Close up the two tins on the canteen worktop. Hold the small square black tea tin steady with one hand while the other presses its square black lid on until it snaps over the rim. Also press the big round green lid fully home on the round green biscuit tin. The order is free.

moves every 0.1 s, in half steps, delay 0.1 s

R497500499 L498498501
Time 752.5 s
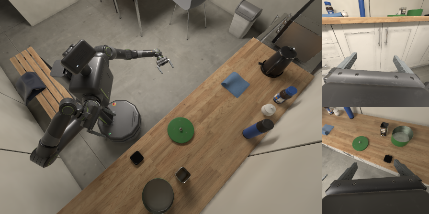C567 R430704310563575482466506406110e355701273 L512829482548514414413510453110e415807514

R497496499e500496500 L498494501
R497486499e498486501 L497486499e502488499
R496474500e500472500 L497474499e504474498
R496462502e498460501 L498462501e504462498
R498452501e489450508 L500452500e503456501
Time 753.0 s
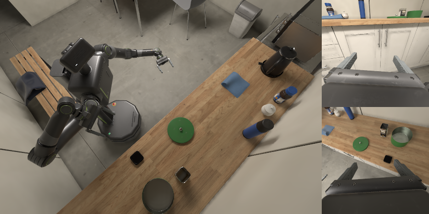C567 R430700310563575482466506406110e355698273 L512824482548514414412510453110e415804514

R497448499e482444517 L499446498e499456503
R497452499e490450510 L497452499e501458502
R496458502e500458500 L496458502e502460499
R498460501e504460498 L498460501e504458498
R497460499e504460498 L500458500e504458498
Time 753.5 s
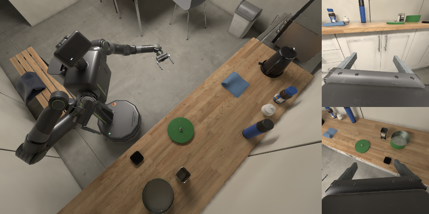C567 R430687310563575482466506406110e352685276 L511812482548514414413510453110e415792514

R497460499e502460499 L499458498e502460499
R497460499e500458500 L497458499e502460499
R496460500e500458500 L496458500e502460499
R496458500e499458503 L498458501e502460499
R498460501e502460499 L498460501e504460498
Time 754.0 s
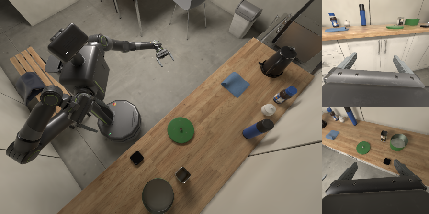C567 R430676310563575482466506406110e352674275 L511800482548514414412510453110e414781514

R498460501e504460498 L498460501e504460498
R497458499e502458499 L499458498e504460498
R497462499e508462493 L499460498e503460496
R497472499e528476480 L497470499e506462494
R497486499e523488483 L497484499e504476495
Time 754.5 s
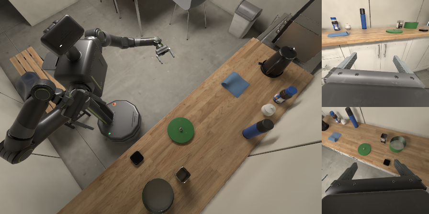C567 R430665310563575482466506406110e352663275 L512790482548514414413510453110e415770514

hold
hold
hold
hold
hold
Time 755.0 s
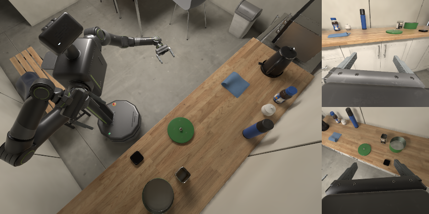C567 R430665310563575482466506406110e355661273 L512789482548514414412510453110e415767514

R504500500497492499460 L498498501
R518502499495484498460
R552510495492476498460
R587514492491470496500
R603520492492470498500e581526477
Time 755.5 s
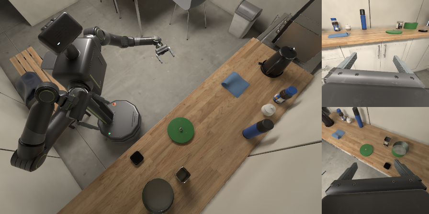C567 R439666310567574488480502402110e367666267 L511788482548514414413510453110e415767514

R601526493494474497500e546520489
R589528497496478493500e585550484
R590532502498480492460e620578483
R594540501499482494460e616584492 L498498501
R594548502500484496500e599586503
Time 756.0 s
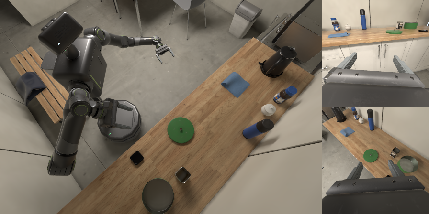C567 R467674309571571501503499400070e393679262 L511788482548514414413510453110e415767514

R588554503502486495500e585586511
R582556504502488495500e577588515
R574562506501490497500
R572568507501492497500
R569574506502494499500
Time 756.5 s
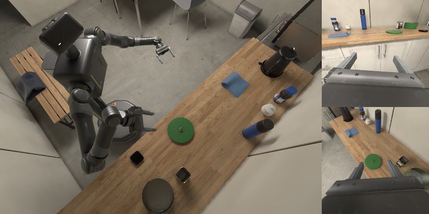C567 R491691310572569511515500401070e415702265 L512789482548514414413510453110e415767514

R565578506504496498500
R558582510502496499500
R551584511
R547586511501498502500
R543590513
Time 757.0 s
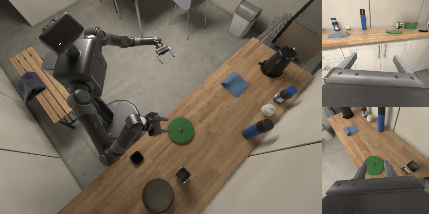C567 R509714312571568515519502402050e426726275 L512789482548515414412510453110e415767514

R537594514501500502500
R534596516500500504500
R528596519498500505500
R525598521498500505500
R520600521498500505500
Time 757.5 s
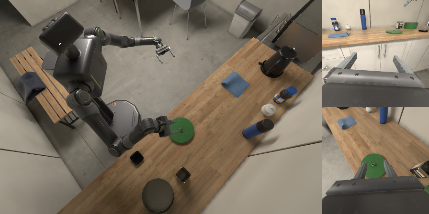C567 R519741317568571516520503402050e429747289 L512789482548514414412510453110e415767514

R517600523498500508500
R515598524496500509500
R513598525496500509500
R513598527498498508500 L497498499
R516594525495498507500
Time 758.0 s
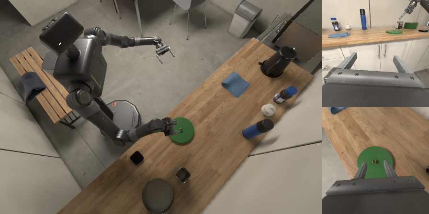C567 R524769324562577514520501402050e428763306 L512789482548514414412510453110e415767514

R520570516496498505500
R518544508497498504500
R510520501
hold
hold
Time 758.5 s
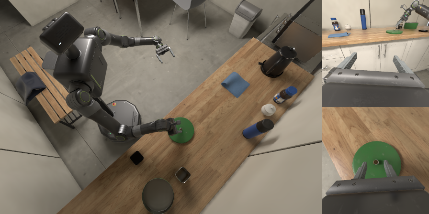C567 R529783327559580513522500402050e429768316 L512789482548514414412510453110e414767514

hold
R499498498
hold
R502508499
R507524501
R513536502
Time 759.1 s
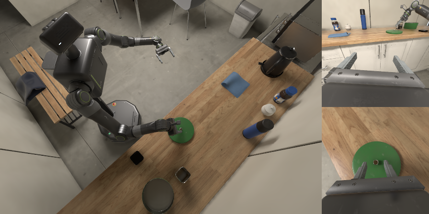C567 R529784327559580513522500402050e429768316 L512789482548514414412510453110e414767514

R515538503
R513532502
R507524501
R504514498
hold
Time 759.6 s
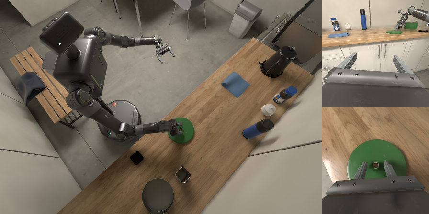C567 R533793328559580513522500402050e430769320 L512789482548514414412510453110e414767514

hold
hold
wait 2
R496496497
hold
hold
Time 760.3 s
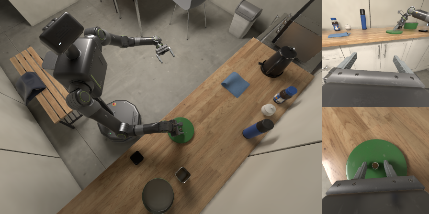C567 R533794328559580513522500402050e430769320 L512789482548514414412510453110e414767514

hold
R497500499502500499460
R497500499502500499460
R497498499500500500460
hold
hold
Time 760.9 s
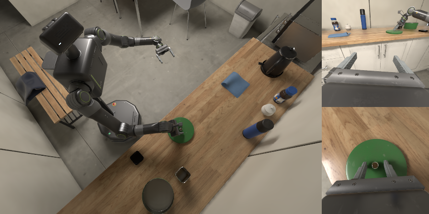C567 R533794328559580513522500402049e430769319 L512789482548514414412510453110e414767514

R499498498500500500466
hold
hold
R491486500
R482462501
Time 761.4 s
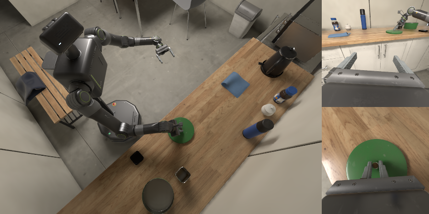C567 R533794328559580513522500402020e430769320 L512789482548514414412510453110e414767514

R469440494500504500500
R458424482501506502500
R451420463501508502500
R448428446501510502500
R448440433501512502500
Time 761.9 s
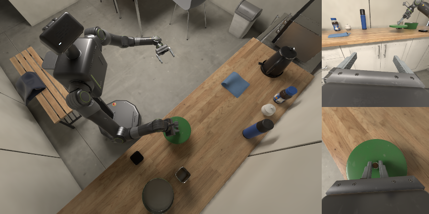C567 R525778324559580511518500402020e427767312 L512789482548514414412510453110e414767514

R449450423501512502500
R452458415501514502500
R452464410501514502500
R454468411499514503500
R458472409499514503500
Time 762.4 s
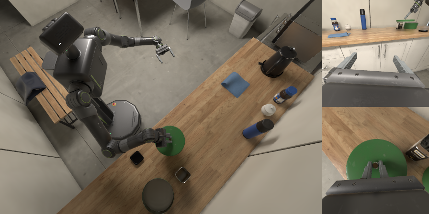C567 R510764300558581503504501400020e417756288 L512789482548514414412510453110e414767514

R459478406500514500500
R459482404500514500500
R461486403499516503500
R464488404499516503500
R467490404498514501500
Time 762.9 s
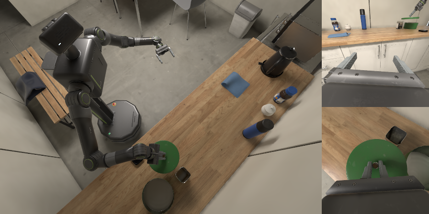C567 R500759274556582495490501401020e401738269 L512788482548514414412510453110e415767514

R466494403498514501500
R467498402501516502500
R471502400501516502500
R475506400498514501500
R479510402498514501500
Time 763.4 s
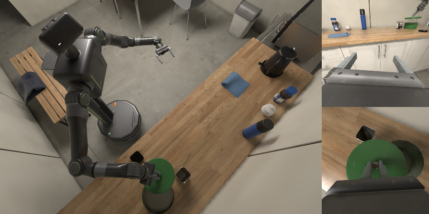C567 R492759246554583488476501403020e390723262 L512788482548514414412510453110e415767514

R486516403499514503500
R496524404498512501500
R507528421498510501500
R515528451
R514518479
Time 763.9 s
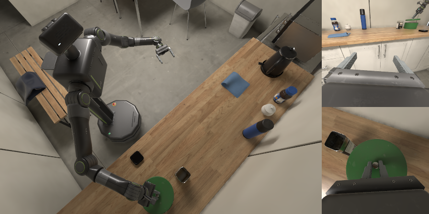C567 R491766221551584482466501406020e396725264 L512789482548515414412510453110e415767514

R507506496
R499496503
hold
hold
hold
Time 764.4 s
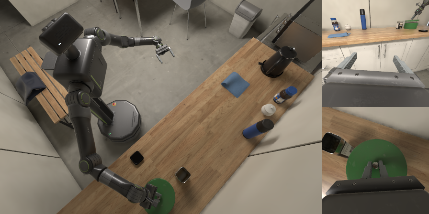C567 R493768219551584481466500406020e401727265 L512788482548515414412510453110e415767514

hold
R499496507
hold
hold
hold
R499506503
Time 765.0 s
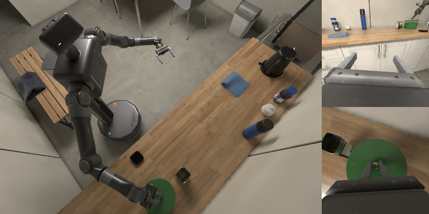C567 R493768220551584481466500406020e401728265 L512789482548515414412510453110e415767514

R501516502
R499516503
R495510503
R487504505
R480500509
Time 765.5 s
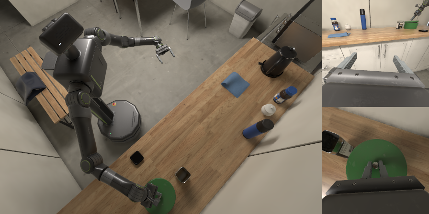C567 R494772220551584481466500406020e401730266 L512789482548515414412510453110e415767514

R483498507498500496500
R489504506498500492500
R493508504498500492500
R495510503496500493500
R497514504
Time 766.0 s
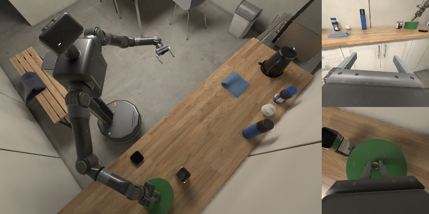C567 R491774220555581480466500406020e395730265 L512789482548515414412510453110e415767514

R497520504
R499520503
R497524504
R496526502
R496524502504500503500
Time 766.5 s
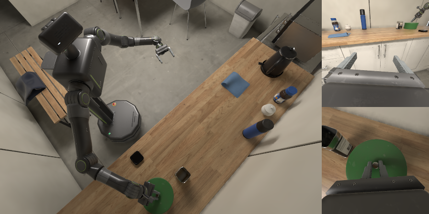C567 R491776221557579478465499406020e394732266 L511788482548514414412510453110e415767514

R496518502
R496512502
R496508502
R496504502
hold
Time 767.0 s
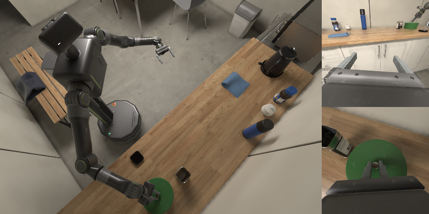C567 R491776221557579478465499406020e394732265 L512789482548514414412510453110e415767514

hold
R497502504503500501540
R497502504503500501540
R497502504501500502540
R497502504501500502540
R499498503502500499540
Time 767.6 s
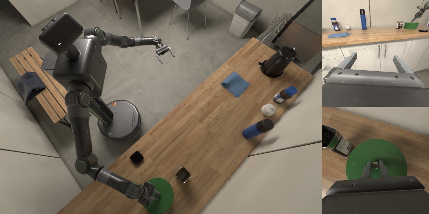C567 R491776221556580479465499406022e394732265 L512789482548515414412510453110e415767514

R498494501502500499540
R496494500500500500540
R495490503499500498540 L497498499
R486472503499498494540 L499494482501502502500
R476454506499492489539 L501488461500506504500
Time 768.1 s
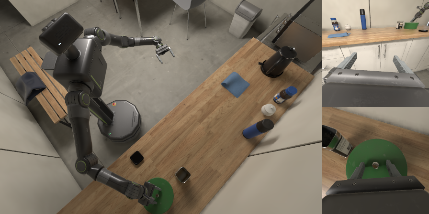C567 R491776221557580479465500406071e394731265 L512788482548515414412510453110e415767514

R485442526502486483500 L503480442500508504500
R502440549507480476500 L504476427501508506500
R516444564508478473500 L507476424502510508500
R523448572509478470500 L507478424502510508500
R523452576511482469500 L507478424504510507500
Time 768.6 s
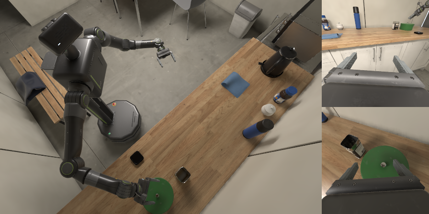C567 R489763228570570489477507403105e382718261 L513784467542518411409506458110e418770507

R519452576512484468500 L505478425504510507500
R516452576513488466500 L505476425504510507500
R513452575513492466500 L505476425504510507500
R508456570516498466500 L505476425506510506500
R504460562518506470500 L505478425508510507500
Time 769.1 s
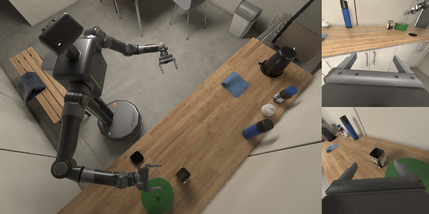C567 R495751248588546506496521402110e375711260 L515778445532523408406501467110e425772495

R494468549517514473500 L505476425508508507500
R486476537517520477500 L505476425507508505500
R476492522517528484500 L505476425507510505500
R469508510512534493500 L505478425509508504500
R460526501509534504500 L506478426509508504500
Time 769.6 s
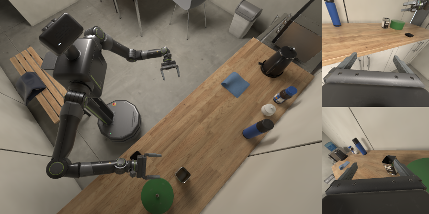C567 R495743262598521497489539409110e371710260 L517771421521532408403497477110e435772480

R453536498508532511500 L506476426510508506500
R447542499507532517500 L506476426512508505500
R444548501502530521500 L505478425513508502500
R441552505503526526500 L506478426513506502500
R439552510504522528500 L506478426513506502500
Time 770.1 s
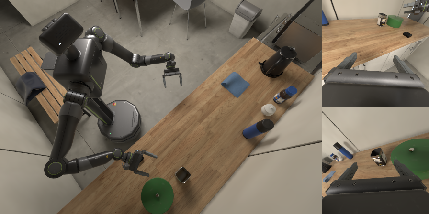C567 R483754262589533469457541420110e366713261 L520766400513543410401495484110e445766463

R437552514503520530500 L506476426512506501500
R436554516502518533500 L507476428513506500500
R434552522502514533500 L507478428514504501500
R435550526503510535500 L507478428513504500500
R435548531504508537500 L507478428515504499500
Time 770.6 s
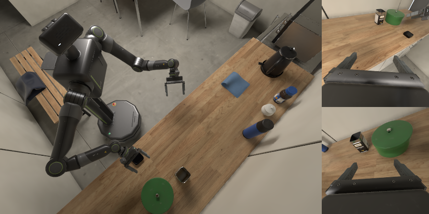C567 R466770265569557456433527430110e362720263 L522760379507554416401495488110e452756446

R438546536504506537500 L507476428517502498500
R443546542504502537500 L507476428516502496500
R455544547505498534500 L506478431513502495500
R476536545504498525500 L505482447512500496500
R497524536503498514500 L504486466508500498500
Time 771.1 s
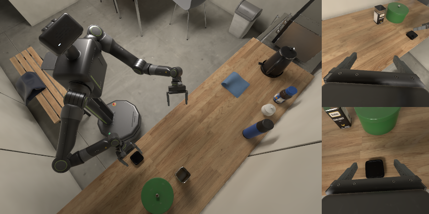C567 R450783275544578456426504433110e360736269 L525754358506565425400499491110e458741430

R502510521501498506500 L501492486504500498500
hold
R499498503 L495498503
R498498501
hold
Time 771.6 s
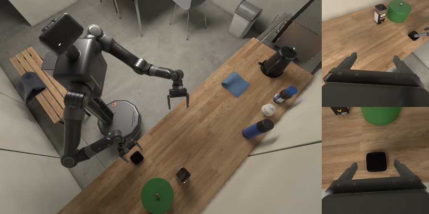C567 R450787280539582458426500432110e362748275 L526753353507568427400500491110e459736427

hold
L496496505
R497498499
hold
hold
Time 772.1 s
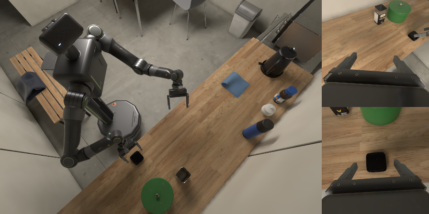C567 R450787280539582458426500433110e362748275 L525753353507568427400500491110e459736427

hold
R503516496
R507534492
R509540491
R507536492
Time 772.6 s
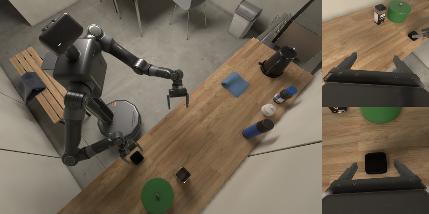C567 R452792278539582458426500433110e361751277 L525753353507568427400500491110e459736427

R505528493500498500500
R504518495
R500508500
hold
hold
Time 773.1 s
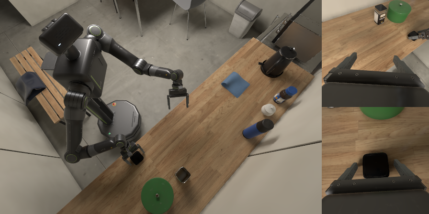C567 R453798277539582458427500432110e361756281 L525753353507568427400500491110e459736427

R498498501
R498498501500500500460
R498498501500500500460
R499498503500500500460
hold
R496498502500500500463
hold
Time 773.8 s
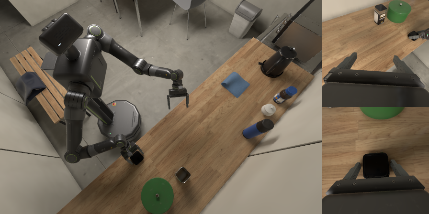C567 R453798277539582458427500432083e361756281 L525753353507568427400500491110e459736427

hold
hold
R499492503
R504470500
R512446498
R529428491
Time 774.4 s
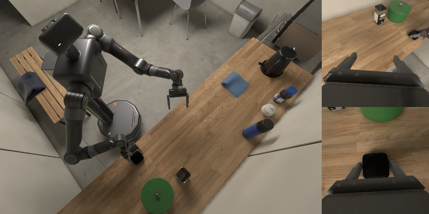C567 R454794276539582458427500432081e362754279 L525753353507568427400500491110e459736427

R548420483499500503500
R566424478500500504500
R575434475500500504500
R581444472500500504500
R585452472498500505500
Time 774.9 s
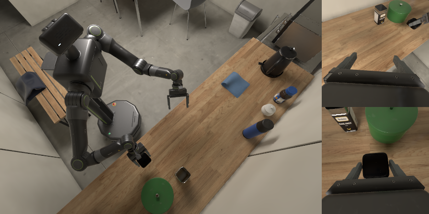C567 R471775270536584459427498432081e380744270 L525753353507568427400500491110e459736427

R589460470
R590466469499500503500
R592470468500500504500
R592474468498500505500
R594480467498500505500
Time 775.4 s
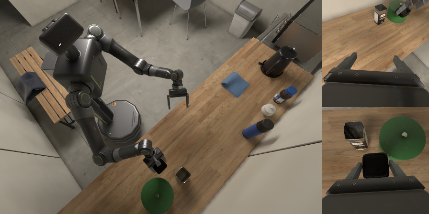C567 R496766261532586459427494432081e408747277 L525753353507568427400500491110e459736427

R595482469497500504500
R592486468497500504500
R589490468497500504500
R581496472499500503500
R567502477499500503500
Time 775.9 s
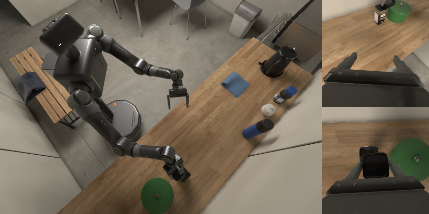C567 R523762252527587459427491432081e437739290 L525753353507568427400500491110e459736427

R546508484496500502500
R526510493
R508506498
hold
R494498501
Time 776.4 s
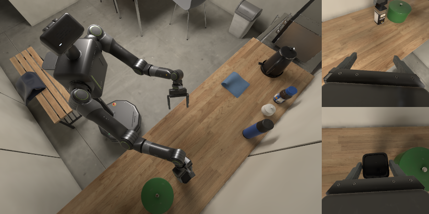C567 R533764249526587459428489432081e450729297 L525753353507568427400500491110e459736427

R495498503500500500500
hold
R496500505
R497512504
R500522504501498502500
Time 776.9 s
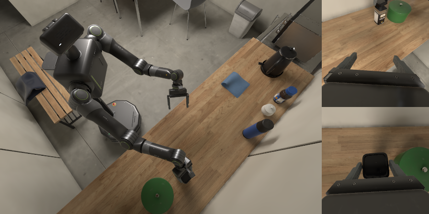C567 R533765248526587459428489432081e450729297 L525753353507568427400500491110e459736427

R498520505
R492512507
R478506505
R468500504501500497500
R474500503500500491500
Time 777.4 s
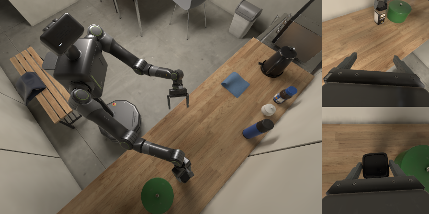C567 R531770249526588459428489431081e449731297 L526753353507568427400500491110e459736427

R486502503500500484500
R495506503500500479500
R499508503498500480500
R504510503
R508508502500500496500
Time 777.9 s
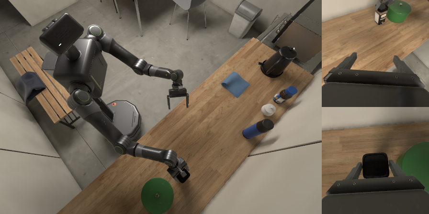C567 R529772249538583459428499431081e439741292 L525753353507568427400500491110e459736427

hold
R500500504
hold
hold
hold
hold
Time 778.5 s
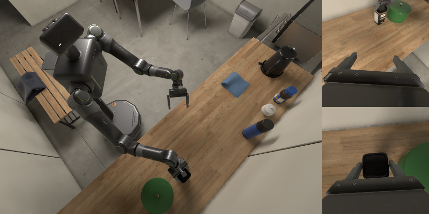C567 R530773249539582459428500431081e439741293 L525753353507568427400500491110e459736427

hold
R496494505
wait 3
R496498502500502500523
hold
hold
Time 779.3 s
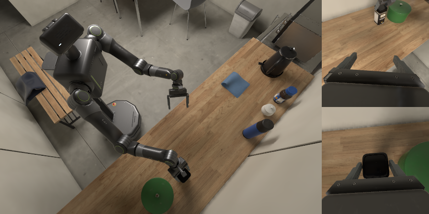C567 R530773249539582459427500431081e439741293 L525753353507568427400500491110e459736427

hold
hold
hold
R492486507
R483470516497500499500
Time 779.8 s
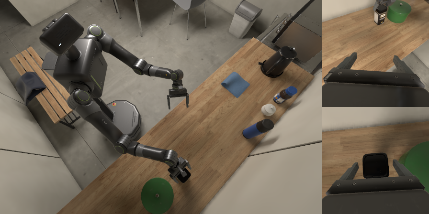C567 R530773249539582459427500432104e439741293 L525753353507568427400500491110e459736427

R476468522492500493500
R469484526485500485500
R470504525481500481500
R476524522478500480500
R479538520478500480500
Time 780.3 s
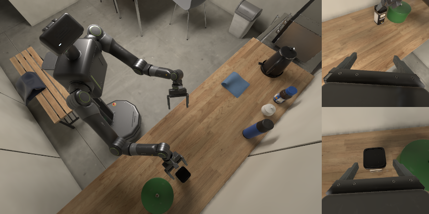C567 R525769254546574451427500432104e429750291 L525753353507568427400500491110e459736427

R482542521478500480500
R483544523477500478500
R483544523477500478500
R486538517481500481500
R495528507485500485500
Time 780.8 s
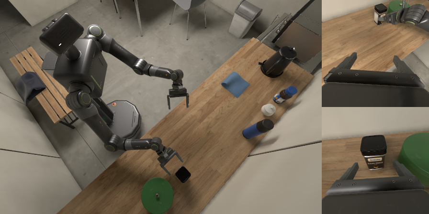C567 R520782260559549436427500432104e415766299 L525753353507568427400500491110e459736427

R499518503491500491500
hold
R498500501
hold
R496496502
R507500492500500500506 L495498503500500500460
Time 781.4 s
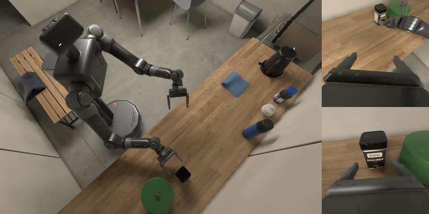C567 R520786260562542434427500432104e412770303 L525753353507568427400500491110e459736427

R525510475 L495498503500500500460
R536516462 L497498504500500500460
R539518458
R533512464 L497498504500500500460
R523508476 L495498503500500500460
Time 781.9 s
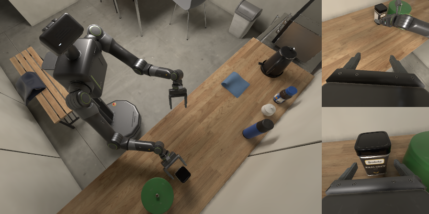C567 R527790253562542434427500432110e420766302 L525753353507568427400500491080e459736427

R511502487 L495496503500500500460
L495496503500500500460
L495498503500500500463
R496498502
hold
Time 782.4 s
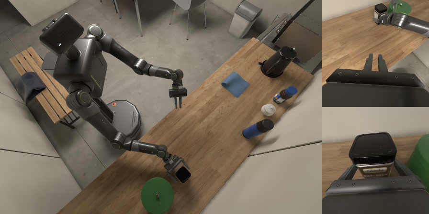C567 R531791249562542434427500432110e425763302 L525753353507569428400500491008e459736427

hold
hold
R497496504500500500460
R496496502500500500460
R496496502500500500460
R496496502500500500460
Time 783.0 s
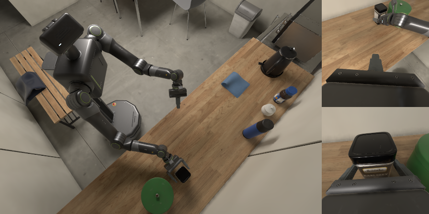C567 R531791249562543434427500432100e425763302 L525753353507569428400500491000e459736427

R496496502500500500467
hold
hold
hold
R498488513500498500500
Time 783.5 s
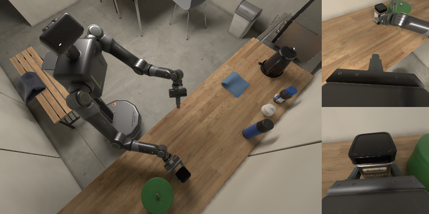C567 R531791249562543434427500431073e425763302 L525753353507569428400500491000e459736427

R497476533500494500500
R498468563499490498500
R495470587499486498500
R496476602499482498500
R495482605498480501500
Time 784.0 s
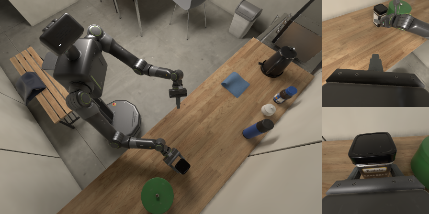C567 R530786264568543440433500425073e421767304 L525753353507569428400500491000e459736427

R496488607500482500500
R496490607499482498500
R496494607499480498500
R496494607500480500500
R496496607500482500500
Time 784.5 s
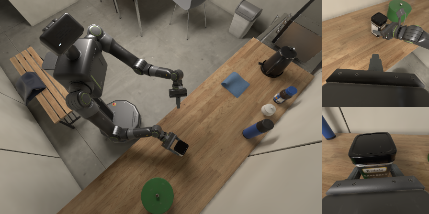C567 R530784292577543453448500415073e415776317 L525753353507569428400500491000e459736427

R494498606500482500500
R494500606500480500500
R494502606500480500500
R495504605499482498500 L497502495
R496506607501482497500 L498510483
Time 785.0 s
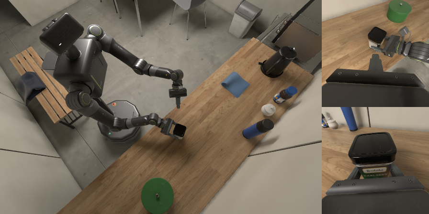C567 R529785321584543467464499407073e412782335 L525753353507569428400500491000e459736427

R494512606502480499500 L500522475497500499500
R493520601500480500500 L501536472
R494522581500486500500 L499538478
R495518546500492500500 L496532488
R498510517 L496520497
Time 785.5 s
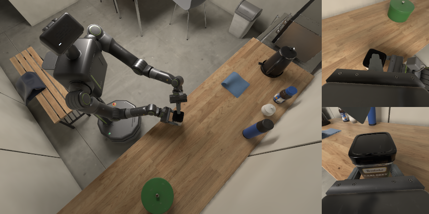C567 R528790346588543481479500402073e408784355 L526761346507568427400500491000e459733423

R497502504
hold
hold
hold
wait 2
R498498501 L493496504
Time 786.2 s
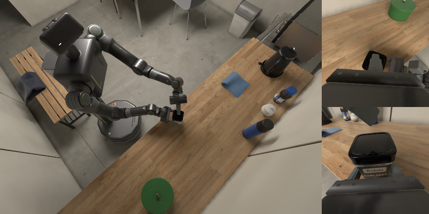C567 R528791347588543481479500402073e407784356 L526763346507568427400500491000e459733423

hold
R498498501
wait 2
R498500501 L496518505
R498502501 L497538504
L496538502
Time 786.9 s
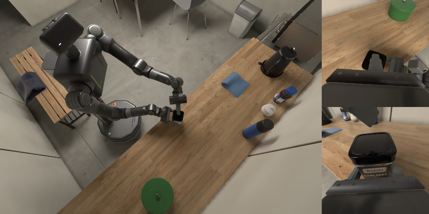C567 R528791347589543481479500402073e407784355 L526765346507568427400500491000e459733423

L496526502
L495522503
L494528506
L495536507
L495540507
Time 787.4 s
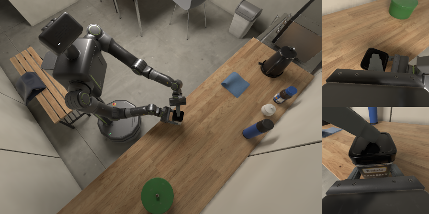C567 R528791347589543481479500402073e408784355 L526770345508566426400501491000e459733423

L493542508
L492540507
L492524507
L490506507
L493484504
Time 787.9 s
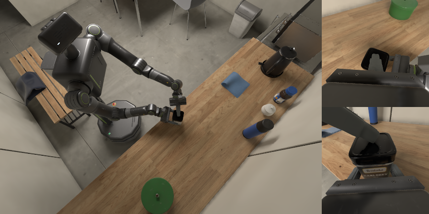C567 R528791347589543481479500402073e408784355 L527770346508566425400501491000e459732423

L494466501
R496502502 L494466501
hold
hold
L495496503
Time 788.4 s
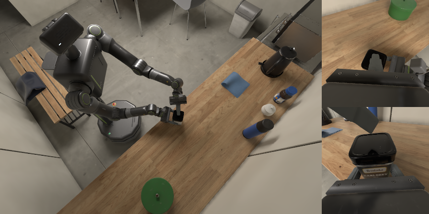C567 R528791347589543481479500402073e408784355 L526765346507568427400500491000e459733423

R494500501 L495496503500500500540
R477488494500502500500 L496492505500500500540
R460476481500506500500 L496488509500500500540
R460468451499512498500 L494480510499500498540
R464472421499516498500 L491476509499500498540
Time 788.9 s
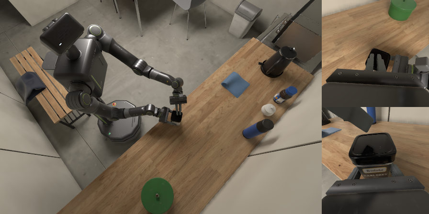C567 R524789345588543480477500403073e404785356 L526764346507568427400500491016e459733423

R475478407499518498500 L495476507500500500529
R483486400500520500500 L497478506
R489490399500520500500 L497476506
R492490402499520498500 L495476507
R495492403499518498500 L495474507
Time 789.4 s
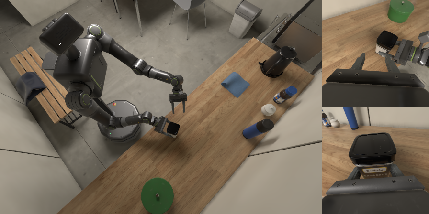C567 R518785319583543465461500408073e402785337 L526758348507568427400500491060e459734424

R498494403500518500500 L495474507
R500496402498518501500 L495480507
R504498402497518499500 L496488505
R507500403499518498500 L496494505
R507500403500518500500 L496496505
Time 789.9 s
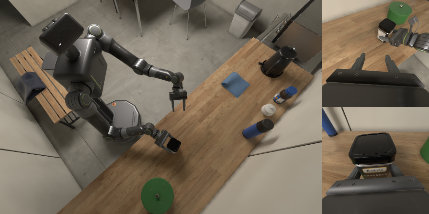C567 R518785291576542451446500416073e405780316 L526753348507568427400500491060e459733424

R509500404500518500500
R513504407500516500500
R519506408499516498500
R525510412497516499500
R534516420498514501500
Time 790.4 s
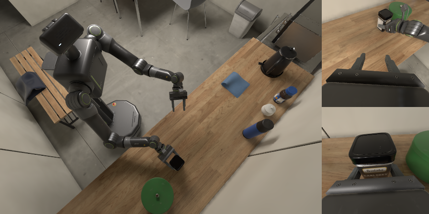C567 R523787264567542439433501426073e412771303 L526753349507568427400500491060e460733425

R539520433500510500500
R529514461
R515504490
R504498503
hold
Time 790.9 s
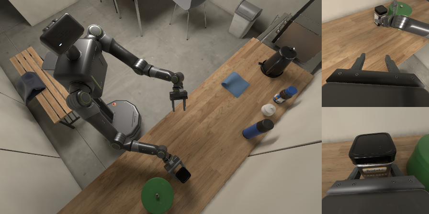C567 R531791248562542434427500431073e425763302 L526753349507568427400500491060e459733425

hold
R497498504 L496498502
R497498504500500500528
hold
hold
hold
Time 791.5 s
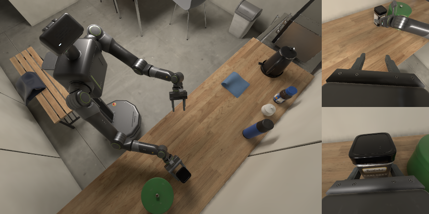C567 R531791248562542434427500431073e425763302 L526753349507568427400500491060e460733425

hold
hold
hold
hold
R496496505
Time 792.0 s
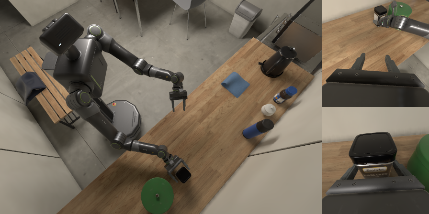C567 R531792249562543434428500431101e425763302 L526753349507568427400500491060e460733425

R482492517
R468486533
R451482549
R440480562
R436484566
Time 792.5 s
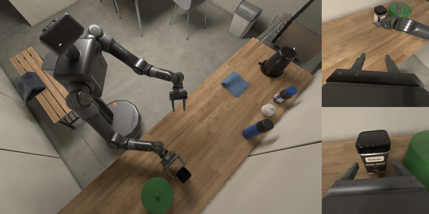C567 R524789257562543434428500431101e418767302 L526753348507568427400500491060e460733425

R439486565
R452490553
R465494537
R483496518
hold
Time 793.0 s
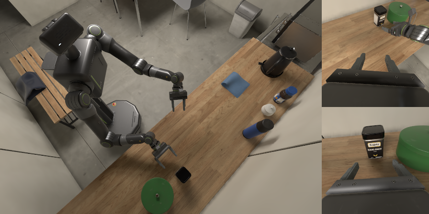C567 R511786270562542434428500431101e404775307 L526753349507568427400500491060e460733425

hold
hold
hold
hold
hold
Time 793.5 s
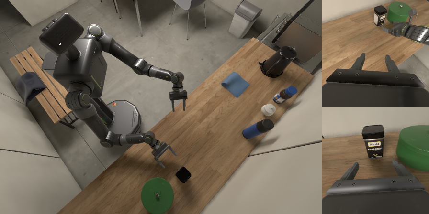C567 R511787270562542434428500431101e404776307 L526753349507568427400500491060e460733425

hold
hold
hold
hold
hold
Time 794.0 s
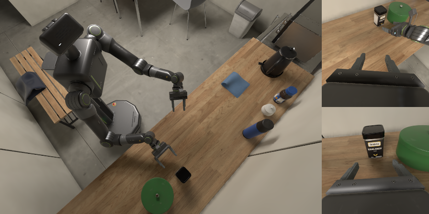C567 R511787270562542434428500431101e404776307 L526753349507568427400500491060e460733425

done
